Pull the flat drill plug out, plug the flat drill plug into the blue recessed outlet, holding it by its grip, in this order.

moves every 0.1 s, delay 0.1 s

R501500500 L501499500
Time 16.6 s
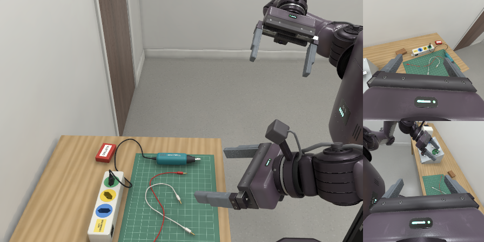C538 R553587407473553420404479519110e583596521 L513611352424547545550497587110e593629275

R501502500 L501502500
R501508500e500509500 L502508500e500509500
R502516501e500518500 L502516500e499517500
R502522501e501523500 L501523500e500523501
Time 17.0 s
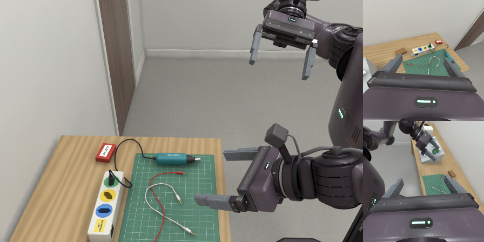C538 R553590407473553420404479519110e583598521 L513614352424547545550497587110e593631275

R501526500e503524501 L501526500e503527502
R501524500e502523501 L501523500e502524501
R502519500e499520500 L501518500e499519500
R502518500e499519499 L502518500e499518500
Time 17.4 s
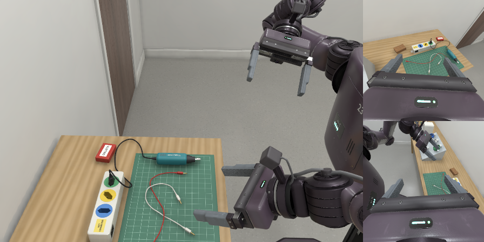C538 R553601407473553420404479519110e584608522 L513625352424547545550497587110e593642276

R501517501e498519499 L502517500e499517499
R501512501e495516498 L501512500e497511497
hold
hold
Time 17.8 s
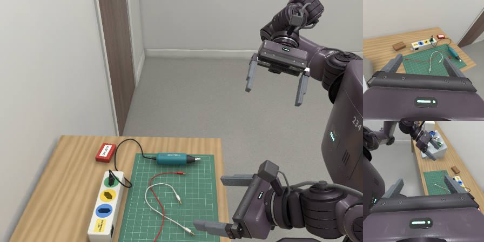C538 R553607407473553420404479519110e583616521 L513632352424547545550497587110e593649275

hold
hold
R501500500
R496502501500500500497
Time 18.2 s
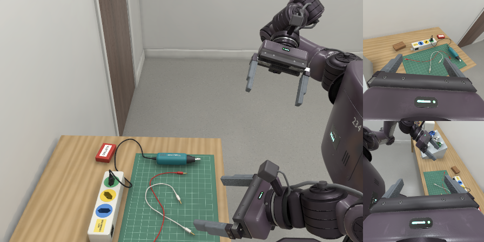C538 R553607407473553420404479519110e583616521 L513631352424547545550497587110e593649275

R483507503501500500500
R469513506502500500493
R459517507503499499500
R453520508504499499495
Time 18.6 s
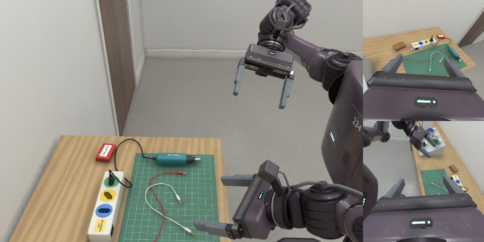C538 R543611409473555421404479518103e581618521 L513631352424547545550497587110e593649275

R452521508504500499500
R452522509504500499495
R452522509504500500500
R452522508504500500495e483499488
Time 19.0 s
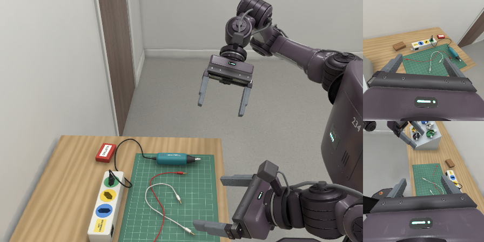C538 R520621412476560424403480515093e574620516 L513631352424547545550497587110e593649275

R452522509504500499500e484492489
R452521509505500499494e481490486
R452521508505500500500
R452522507505500500493e477492479
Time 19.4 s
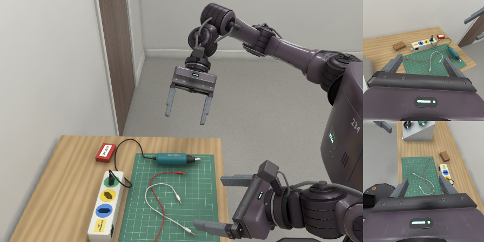C538 R499632416478565428403481513082e566618511 L513632352424547545550497587110e592649275

R453523508505500499500e477489477
R453523508505500499492e477485473
R454525507506500499500e477481469
R454525506507500499493e475478460
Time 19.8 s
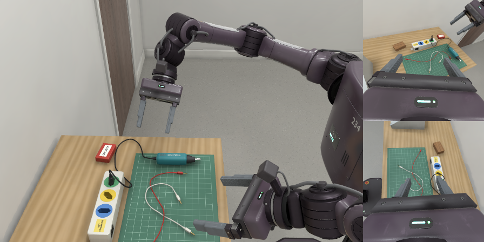C538 R477643419480571433402482510067e556613500 L513632352424547545550497587110e593649275

R455526506507499499500e474477450
R458527505507499499500e475480440
R466524504508500499500e480485437
R473521503508500499500e484495435
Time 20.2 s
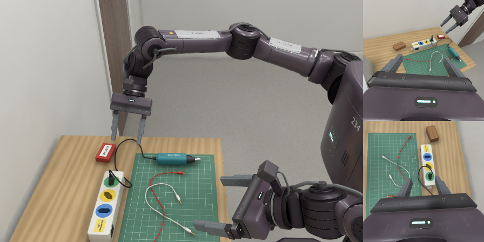C538 R458656421484579441401485506060e546604480 L513632352424547545550497587110e593649275

R479517503507500500500e489507439
R486514501507499500500e493514452
R493511499506499500500
R499506499504500500500
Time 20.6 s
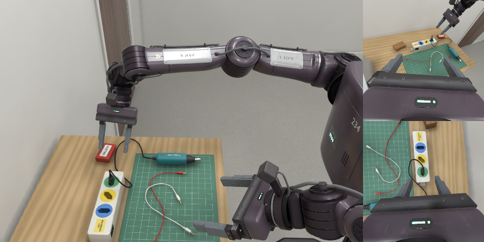C538 R449664422486585450401486503060e541605456 L513632351424547545550497587110e593649275

R502503500
hold
R503500501500500500500
L501499501
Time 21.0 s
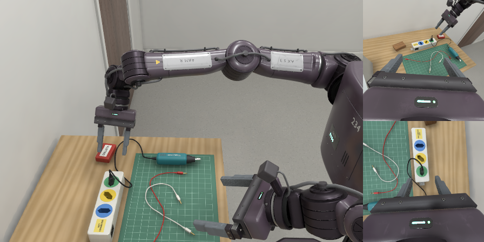C538 R449665422486587452401486503060e540607453 L513632352424547545550497587110e593649275

hold
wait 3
R504499502
R505499502
R505499502
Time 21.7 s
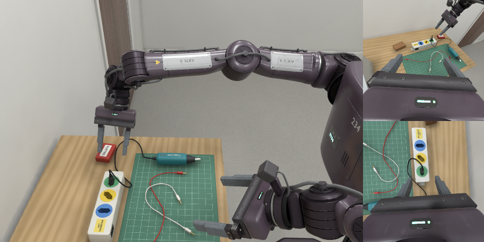C538 R449665422486587452401486503060e541606453 L513631352424547545550497587110e593649275

hold
hold
R503501499500500500482
R502511494
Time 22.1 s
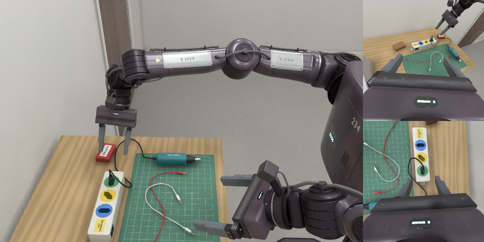C538 R449665422486587452401486503060e541606454 L513631352424547545550497587110e593649275

R500522488500500500464
R499529484
R499530483
R499525486
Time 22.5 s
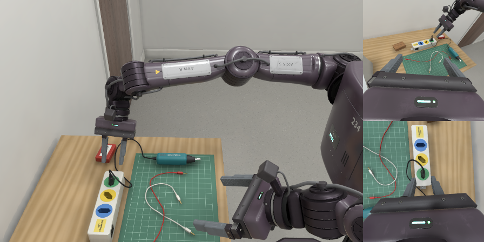C538 R448674417487587452401487503032e540611450 L513631352424547545550497587110e593649275

R500517490e500514493
R501510495e500508498
R502506498e500505500
hold
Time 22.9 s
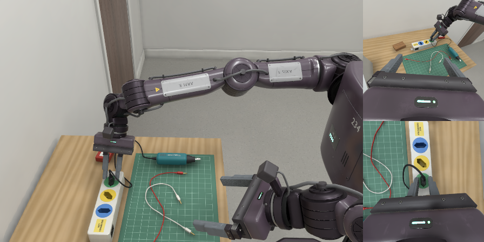C538 R447683412487587452401486503024e540617447 L513631352424547545550497587110e593648275

hold
hold
R503499501500500501476
hold
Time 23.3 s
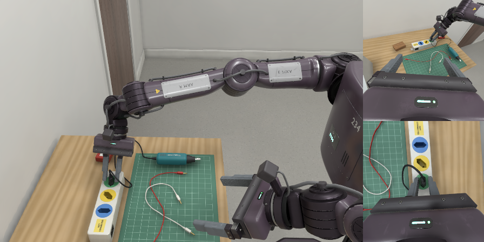C538 R447684411487587452401486503024e540617448 L513631352424547545550497587110e593648275

R503499501500500500500
hold
hold
hold
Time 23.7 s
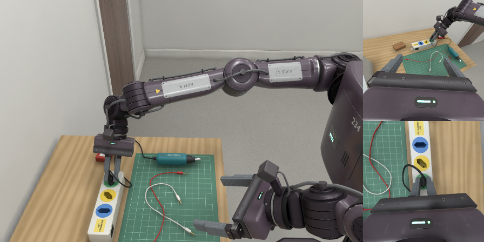C538 R447684411487587452401486503014e540617448 L513631352424547545550497587110e593648275

hold
hold
hold
hold
Re501508493
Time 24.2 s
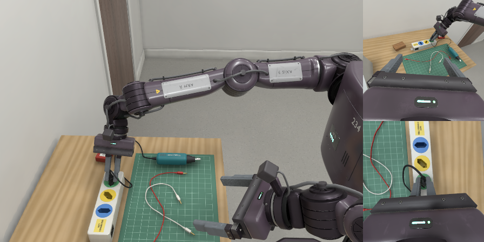C538 R447683411487587452401487503013e540617447 L513631352424547545550497587110e593648275

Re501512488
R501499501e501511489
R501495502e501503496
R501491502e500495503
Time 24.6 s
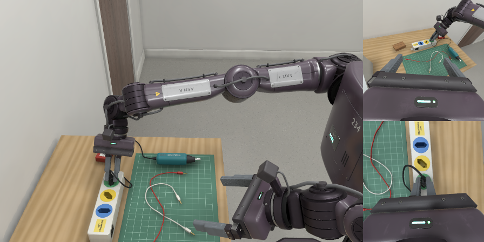C538 R447683411488587452401487503013e540620444 L513631351424547545550497587110e592648275

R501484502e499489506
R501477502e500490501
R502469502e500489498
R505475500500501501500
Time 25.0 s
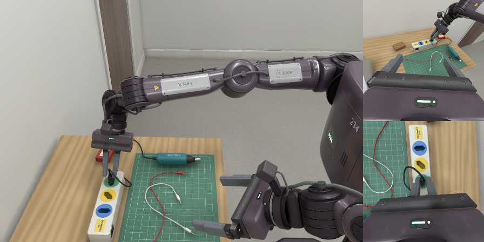C538 R447677412486587452401486503016e540616445 L513631352424547545550497587110e592648275

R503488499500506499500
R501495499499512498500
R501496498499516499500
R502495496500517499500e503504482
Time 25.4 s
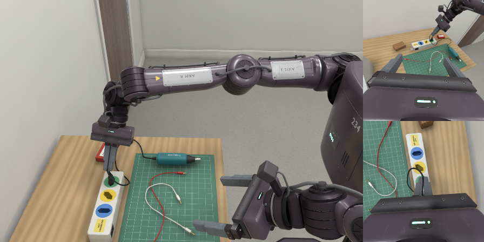C538 R446672411482587454402487515002e540613444 L513632352424547545550497587110e593649275

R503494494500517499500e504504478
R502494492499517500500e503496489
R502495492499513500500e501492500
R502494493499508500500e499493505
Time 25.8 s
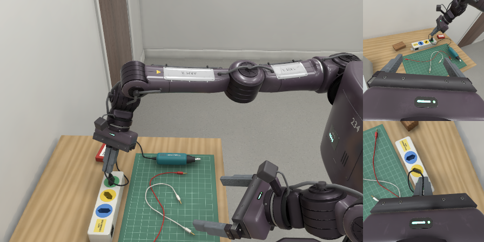C538 R446672409472587460409489540002e542613436 L513631352424547545550497587110e592649275

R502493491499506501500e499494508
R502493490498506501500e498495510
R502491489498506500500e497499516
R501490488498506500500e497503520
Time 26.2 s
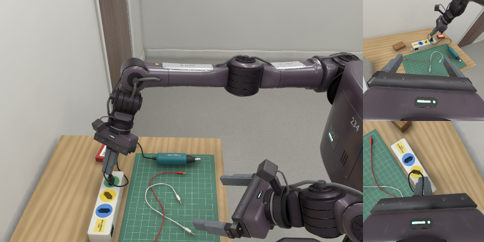C538 R446672408470588465414491550002e542611438 L513631352424547545550497587110e593649275

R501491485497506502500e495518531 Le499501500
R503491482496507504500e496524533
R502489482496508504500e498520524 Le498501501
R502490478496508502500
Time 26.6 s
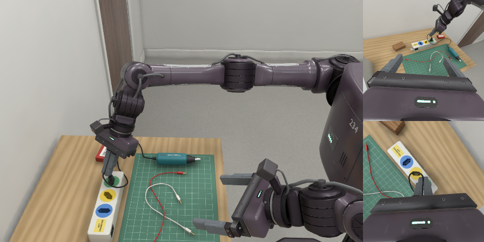C538 R446672407465589470421490561002e540616450 L513632353424547545550497587110e592649275

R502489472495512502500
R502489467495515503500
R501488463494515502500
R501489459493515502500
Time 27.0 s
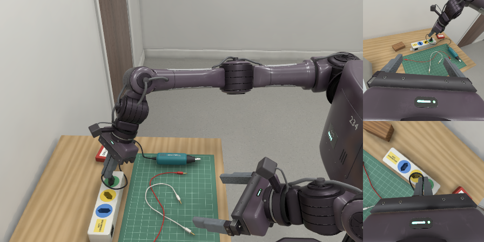C538 R446672406460589480438489577002e540620452 L513631353424547545550497587110e592649276

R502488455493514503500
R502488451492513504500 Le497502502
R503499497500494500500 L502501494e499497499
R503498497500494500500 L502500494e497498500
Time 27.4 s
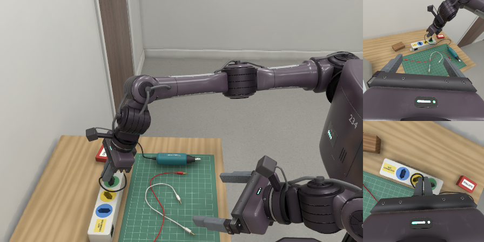C538 R446673405456590494459486590003e541619444 L513631354424547545550497587110e592651276

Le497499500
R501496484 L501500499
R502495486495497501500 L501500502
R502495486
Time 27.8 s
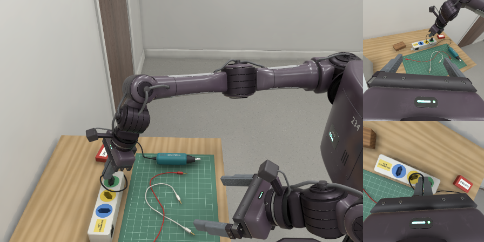C538 R446674407457590495457484589003e540618446 L513631352424547545550497587110e592650276

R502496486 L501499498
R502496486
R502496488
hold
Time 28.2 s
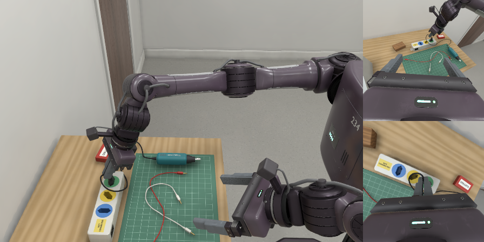C538 R446673407457590494456485589002e540619447 L513631352424547545550497587110e592649276

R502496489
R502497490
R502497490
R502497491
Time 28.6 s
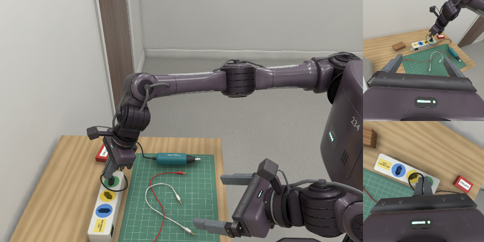C538 R446674407457590493456486588002e540619448 L513631352424547545550497587110e592649276

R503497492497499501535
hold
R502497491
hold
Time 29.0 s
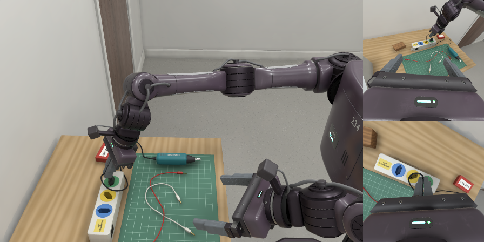C538 R446673408457590493456486589002e540620450 L513631352424547545550497587110e592649276

hold
hold
R501500501 L501500502
hold
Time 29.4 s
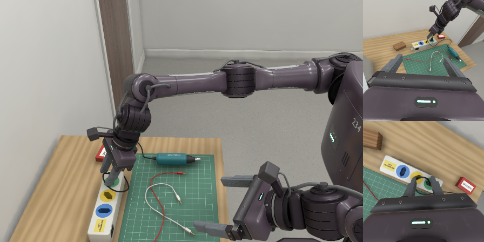C538 R446673404457590491455487588037e540620449 L513631351424547545550497587110e592649275

hold
R502499503500496500500
R503498503500491501500
R503498503499487501500
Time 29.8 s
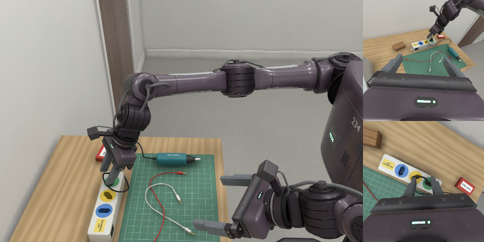C538 R446673406457590489451487586037e540620450 L513632352424547545550497587110e592649276

R502499505499485501500
R502499506499484501500
R503499505499483501500
R503499505498483501500
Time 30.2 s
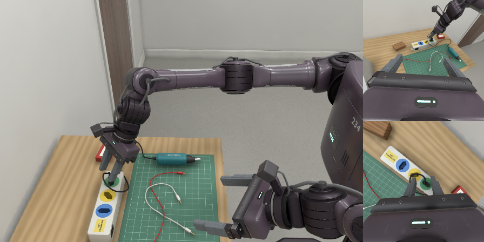C538 R446673407460589478433487573037e540621456 L513632352424547545550497587110e592649276

R503499506498483501500
R503499507499483501500
R503499506499483501500
R503499504499485501500
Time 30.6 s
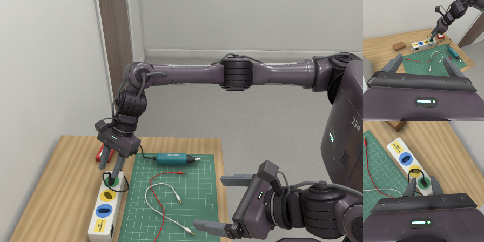C538 R447673410466588467416487553037e540620458 L513631352424547545550497587110e592649276

R505501503499488501500
R506502502499489500500
R502497505499491502500
R502493505499491502500
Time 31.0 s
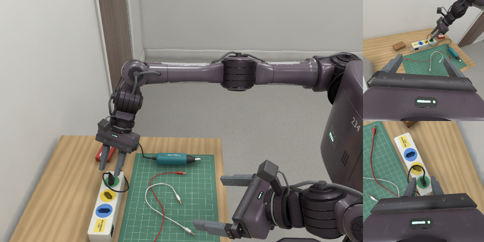C538 R447673410472587459408487536037e540615450 L513632352424547545550497587110e592650276

R505499506500490500500 Le501497497
R505501506500489499500
R506501506500486498500
R508499507499482498500
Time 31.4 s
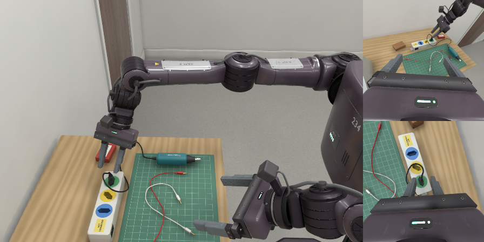C538 R446672412474585455404484524037e540612447 L513632352424547545550497587110e592649275

R511503510500483498500
R508501507500489500500
R504499503499494501500
R503500502499497500500
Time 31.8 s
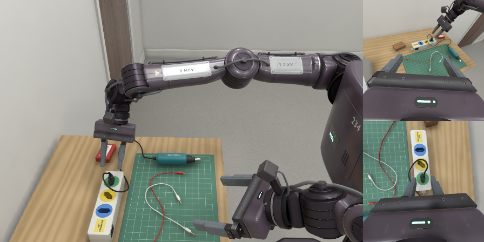C538 R448672414485586450401485504037e540611449 L513631352424547545550497587110e592649275

R503500501500499500500
hold
hold
R503500501500500500495
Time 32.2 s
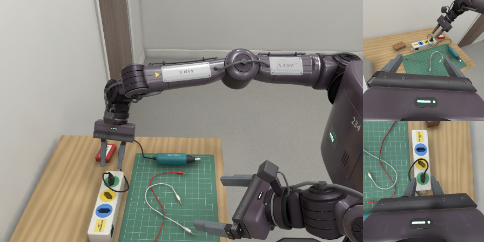C538 R448673414486586450401485502037e540611449 L513632352424547545550497587110e592649275

R502505500
R502512498500500499488
R501516497500501498500e500513497 L501499501
R500516496501501497500e500514496
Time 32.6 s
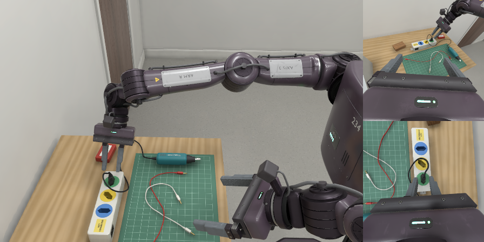C538 R448676413488586450401487502025e540613448 L513631352424547545550497587110e592649275

R501513497
R502509497500500499500
R503505498
R503502499e500502502
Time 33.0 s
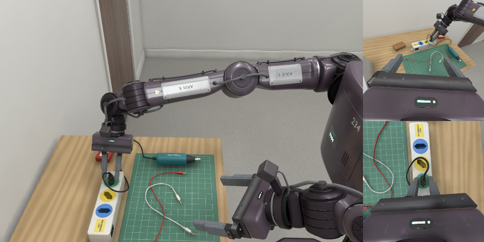C538 R447682412490587451401490502025e540618446 L513631352424547545550497587110e592649275

R503500500500501500500
hold
hold
R503499501500500501474
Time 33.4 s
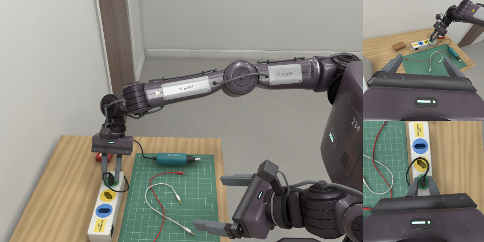C538 R447682411490587452401490503025e540618447 L513631352424547545550497587110e592649275

hold
hold
hold
hold
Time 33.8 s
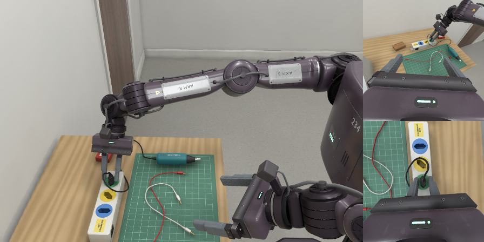C538 R447682411489587452401490503020e540617447 L513631352424547545550497587110e592649275

R503499501500500500500
R502499501
hold
hold
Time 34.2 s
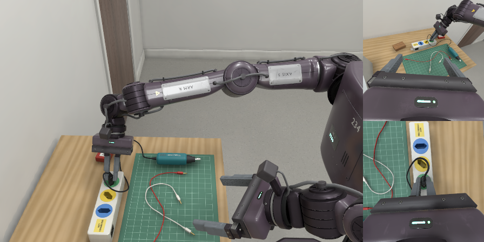C538 R447682411491587452400491503013e540618447 L513631352424547545550497587110e592649275

R502497501
R503495502
R503493502
R503491502
R503489502
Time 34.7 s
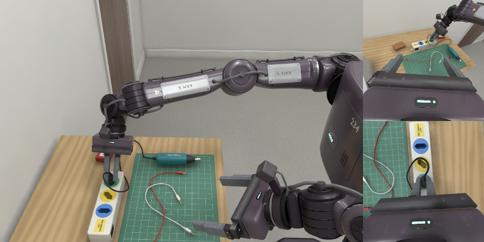C538 R447682411491587452400492503013e540617448 L513632352424547545550497587110e592649275

R502488501
R502492502
R503499502
hold
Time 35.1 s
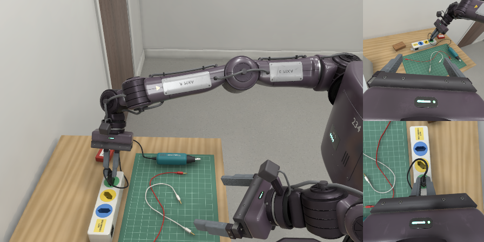C538 R447679411490587452401490503012e540615448 L513631352424547545550497587110e592649275

hold
hold
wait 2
R504499501
hold
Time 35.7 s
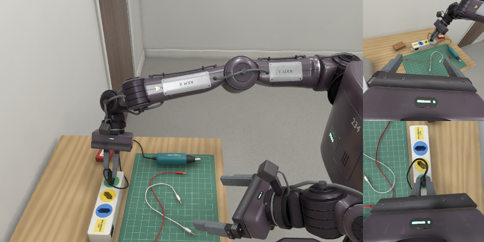C538 R447679411490587452401490503012e540615448 L513631352424547545550497587110e592649275

hold
hold
R504493500
R504486500
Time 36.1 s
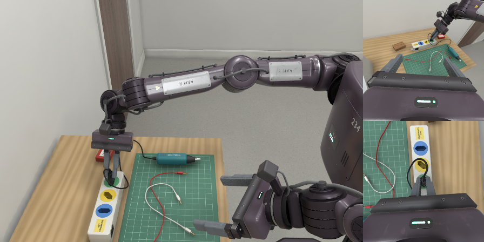C538 R447679411490587452401490503012e540615448 L513631352424547545550497587110e592649275

R503481501
R503479501500501500500
R503485501499506499500
R502493500499512499500
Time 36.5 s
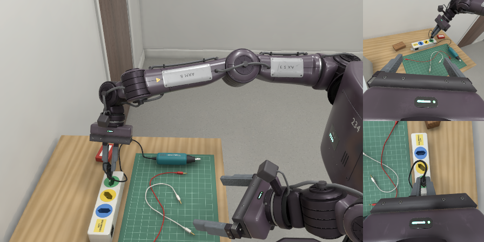C538 R447671411489587452401490505012e540610449 L513631352424547545550497587110e592649275

R502497498499516499500e501494506
R502496496500517499500
R502497494500517499500
R502497493500518499500
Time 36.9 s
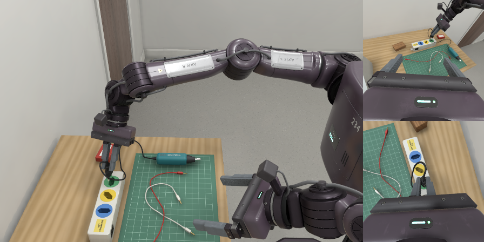C538 R447670409479587455405492529012e541606453 L513631352424547545550497587110e592649275

R502497491500518499500
R502497490500517500500
R502498488499517500500
R501498488499518500500
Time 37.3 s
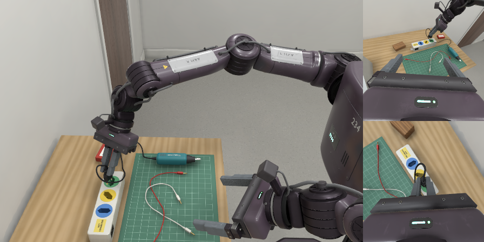C538 R447669405469587462416493554012e541604457 L513631352424547545550497587110e592649275

R501500487499518500500
R501500486499517500500
R501500486500517499500
R501500486500518499500
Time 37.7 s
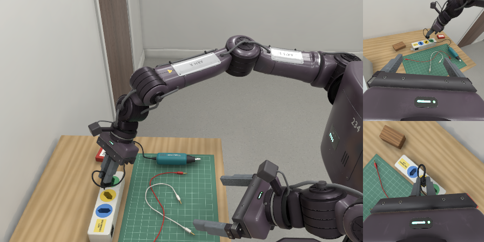C538 R447669398460587470433495574012e541605456 L513631352424547545550497587110e592649275

R501501487499518500500
R502501488499518500500
R502501489499518500500
R501501489500518500500
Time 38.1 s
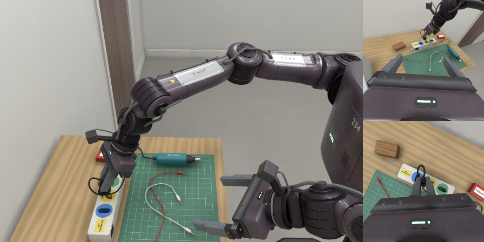C538 R446670392454587482457496590012e541606447 L513631352424547545550497587110e592649275

R501502491500517500500
R502502492500517500500
R502502495499516500500
R503500498499509500500
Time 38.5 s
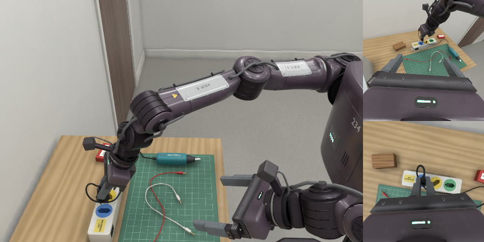C538 R446671388452587494482497598012e543608432 L513632352424547545550497587110e592648275

R503499502500503501500
hold
R503499503
hold
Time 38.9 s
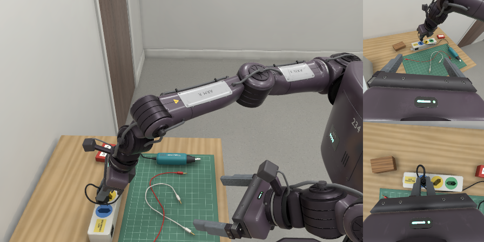C538 R446671387451587496488497599012e545610427 L513631352424547545550497587110e592648275

hold
hold
hold
hold
hold
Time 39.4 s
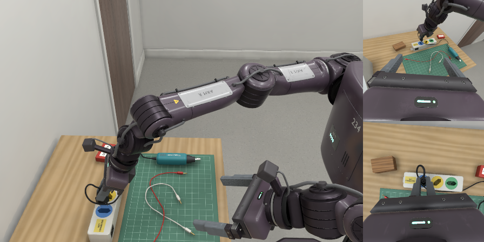C538 R446671387451587496488497599012e545610426 L513631352424547545550497587110e592648275

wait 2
R510501501500500499500
R517500500
R519499498499499500500
R519499495
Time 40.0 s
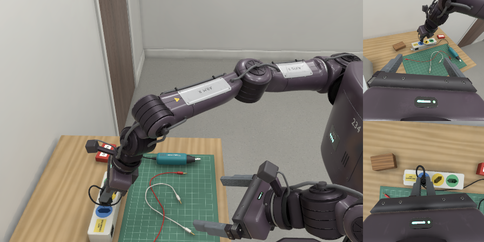C538 R449671387451587497488497599012e543608432 L513632352424547545550497587110e592648275

R514499495
R509499496
hold
hold
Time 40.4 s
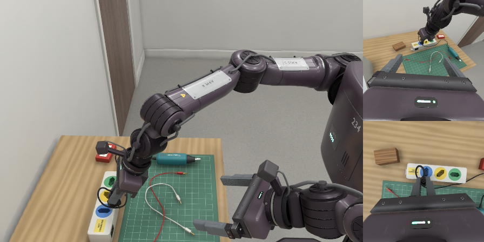C538 R454671384451587495487498599012e542607438 L513631352424547545550497587110e592649275

hold
hold
hold
hold
R501499501
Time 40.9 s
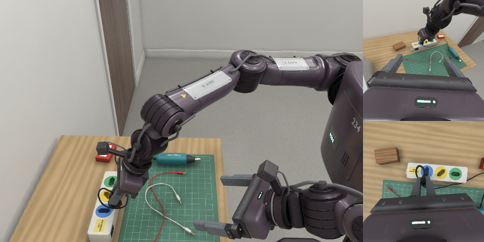C538 R454671384452587495487498599012e542607439 L513631352424547545550497587110e592648275

R500499501
hold
hold
hold
Re499508496
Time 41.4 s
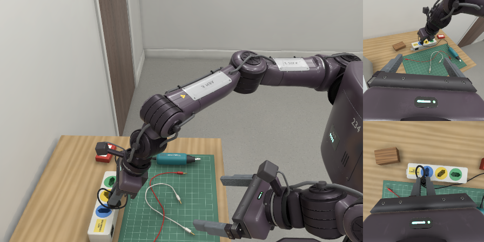C538 R454671384452587495487498599012e542607438 L513631352424547545550497587110e592648275

Re499513498
Re498514497
Re498515497
Re499515498
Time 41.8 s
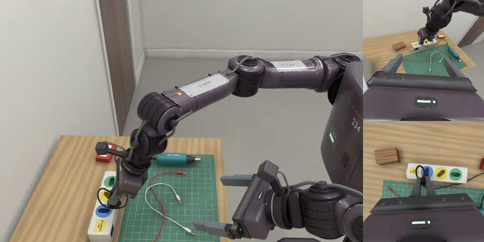C538 R454671384452587495487498599012e541611438 L513631352424547545550497587110e592648275

Re499514498
Re500515498
Re501516498
Re500514498
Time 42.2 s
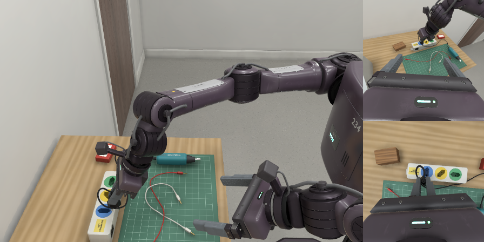C538 R454671384452587495487498599012e541617439 L513631352424547545550497587110e592649275

Re500514498
Re502515497
Re502515497
Re503517497
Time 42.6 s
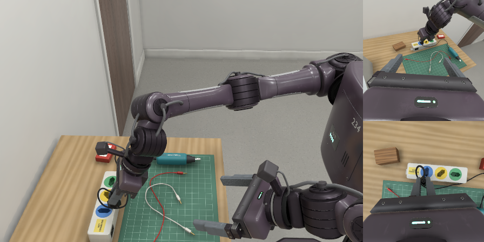C538 R454671384452587495487498599012e541624439 L513631352424547545550497587110e592648275

Re504518496
hold
hold
hold
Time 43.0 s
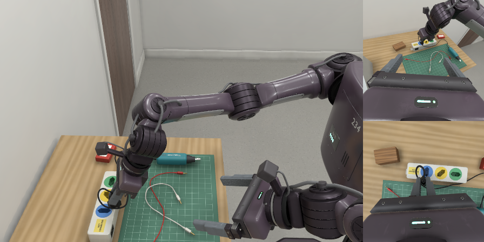C538 R454672384452588495487498599012e542631438 L513632352424547545550497587110e592648275

hold
R500500495500502501500
R498501490500505501500
R496500489500506501500
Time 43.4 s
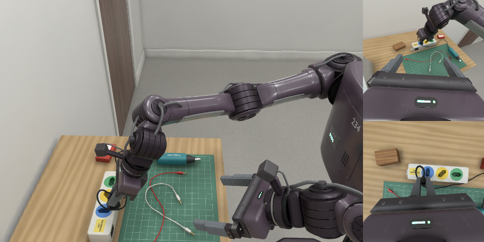C538 R454672382451587497489498599012e542631438 L513631352424547545550497587110e592648275

R494501493500506501500
R491501502500507500500
R490501510500507500500
R491499514500505501500
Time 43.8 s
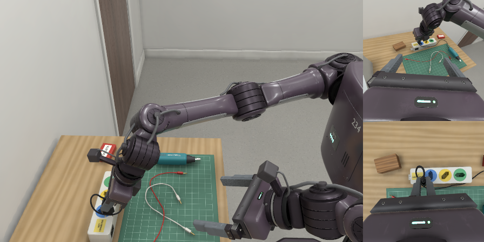C538 R449673381451587502499497600012e544625431 L513632352424547545550497587110e592648275

R492499516500504501500
R495499513
R498499508500501500500
R500499505
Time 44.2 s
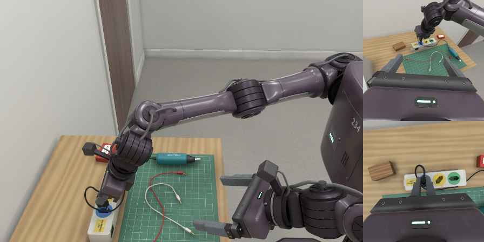C538 R446673386451587505504497600012e543623431 L513631352424547545550497587110e592648275

hold
R502499502
hold
hold
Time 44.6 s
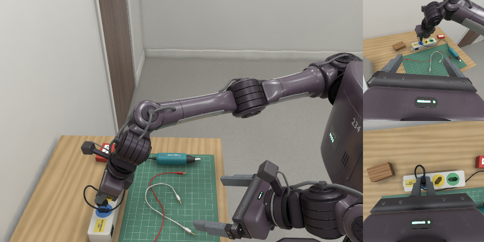C538 R445673387451587505505497600012e543623430 L513631352424547545550497587110e592648275

R503499502
hold
hold
hold
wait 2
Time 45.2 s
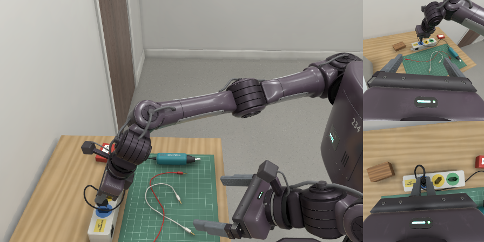C538 R445673387451587505505497600012e543623431 L513631352424547545550497587110e592648275

R503499502
hold
hold
hold
R503503501499500502500
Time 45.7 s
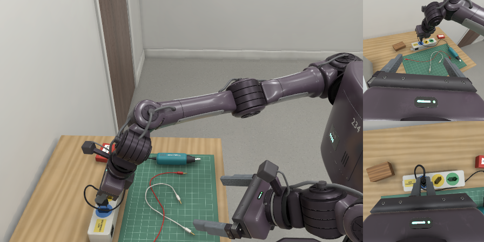C538 R445673387451587505505497600012e543623431 L513631352424547545550497587110e592648275

R504508500499500503500
R504511501
R503510501
R502506501
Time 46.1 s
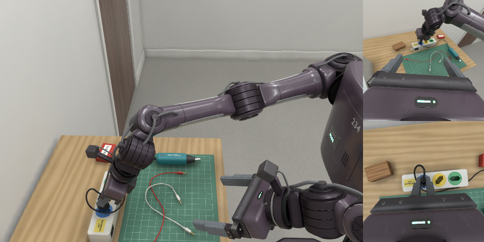C538 R446677387449586504505498600012e543627434 L513631352424547545550497587110e592648275

R502502502
hold
hold
hold
R501501501500499501500
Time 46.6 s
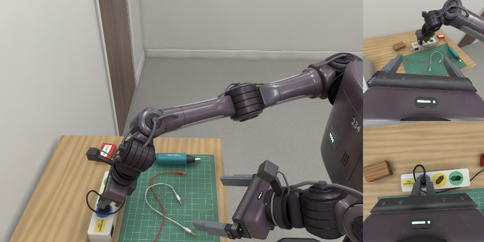C538 R446678387449586504505498600012e543628434 L513631352424547545550497587110e592648275

R501503501
R501507501
R502510501
R502513502
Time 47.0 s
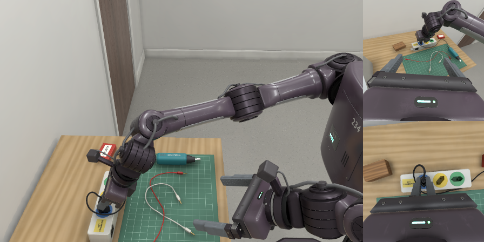C538 R445680387448585504504498600012e543629434 L513631352424547545550497587110e592648275

R502514502
R501513502
R500514502
R500514502
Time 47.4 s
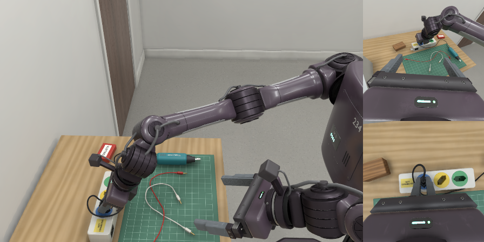C538 R445683387447585504504498600012e543631434 L514631352424547545550497587110e592648275

R501509502
R501506502
R502502502
R502499502
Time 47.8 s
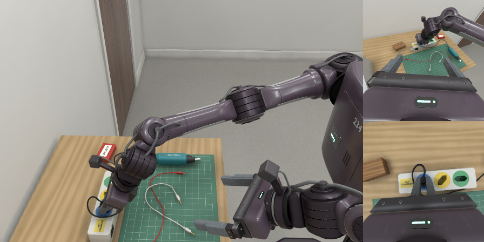C538 R445684387447585504504498600012e543631434 L513631352424547545550497587110e592649275

R503497502
hold
hold
R503497502500500500516
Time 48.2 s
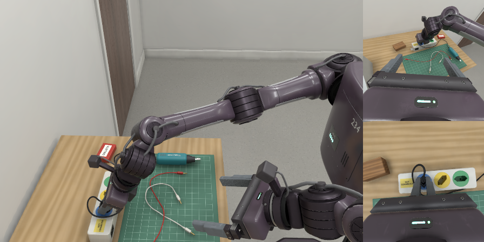C538 R445684387448585504504498600012e543631435 L513632352424547545550497587110e592648275

hold
hold
R503497501
R503497501
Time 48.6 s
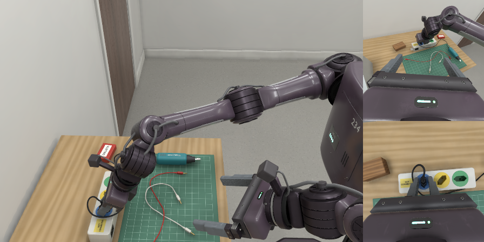C538 R446683387448585504504498600028e543631435 L513631352424547545550497587110e592648275

R507488500
R513475500500500500512
R520463500e500500504
R523456500500500500509e500496500
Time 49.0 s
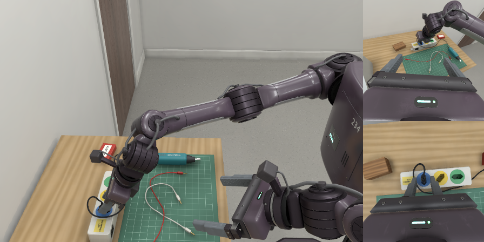C538 R448678386448585504504498600040e543631436 L513632352424547545550497587110e592648275

R522457500
R518464500
R511479500
hold
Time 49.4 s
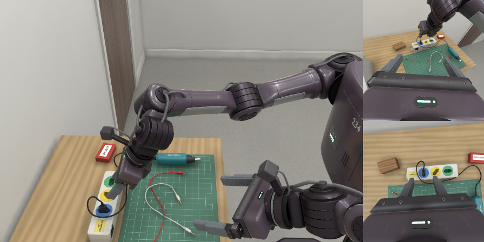C538 R456660386447585504504498600049e543629436 L513631352424547545550497587110e592649275

hold
R502499502
hold
hold
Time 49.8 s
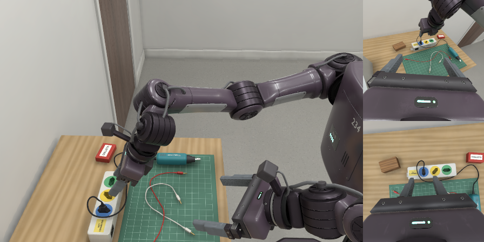C538 R457658386448585504504498600049e543628435 L513631352424547545550497587110e592648275

hold
hold
hold
hold
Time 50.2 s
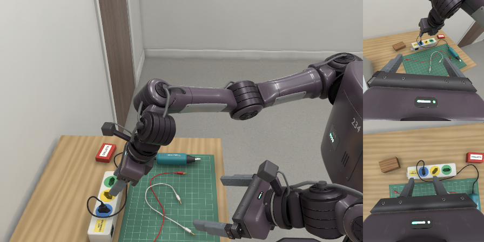C538 R457658386448585504504498600049e543628435 L513631352424547545550497587110e592648275

hold
hold
hold
hold
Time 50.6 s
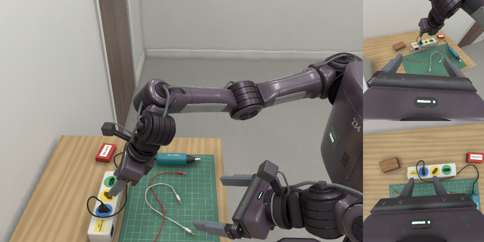C538 R457658386448585504504498600049e543628435 L513631352424547545550497587110e592648275

done
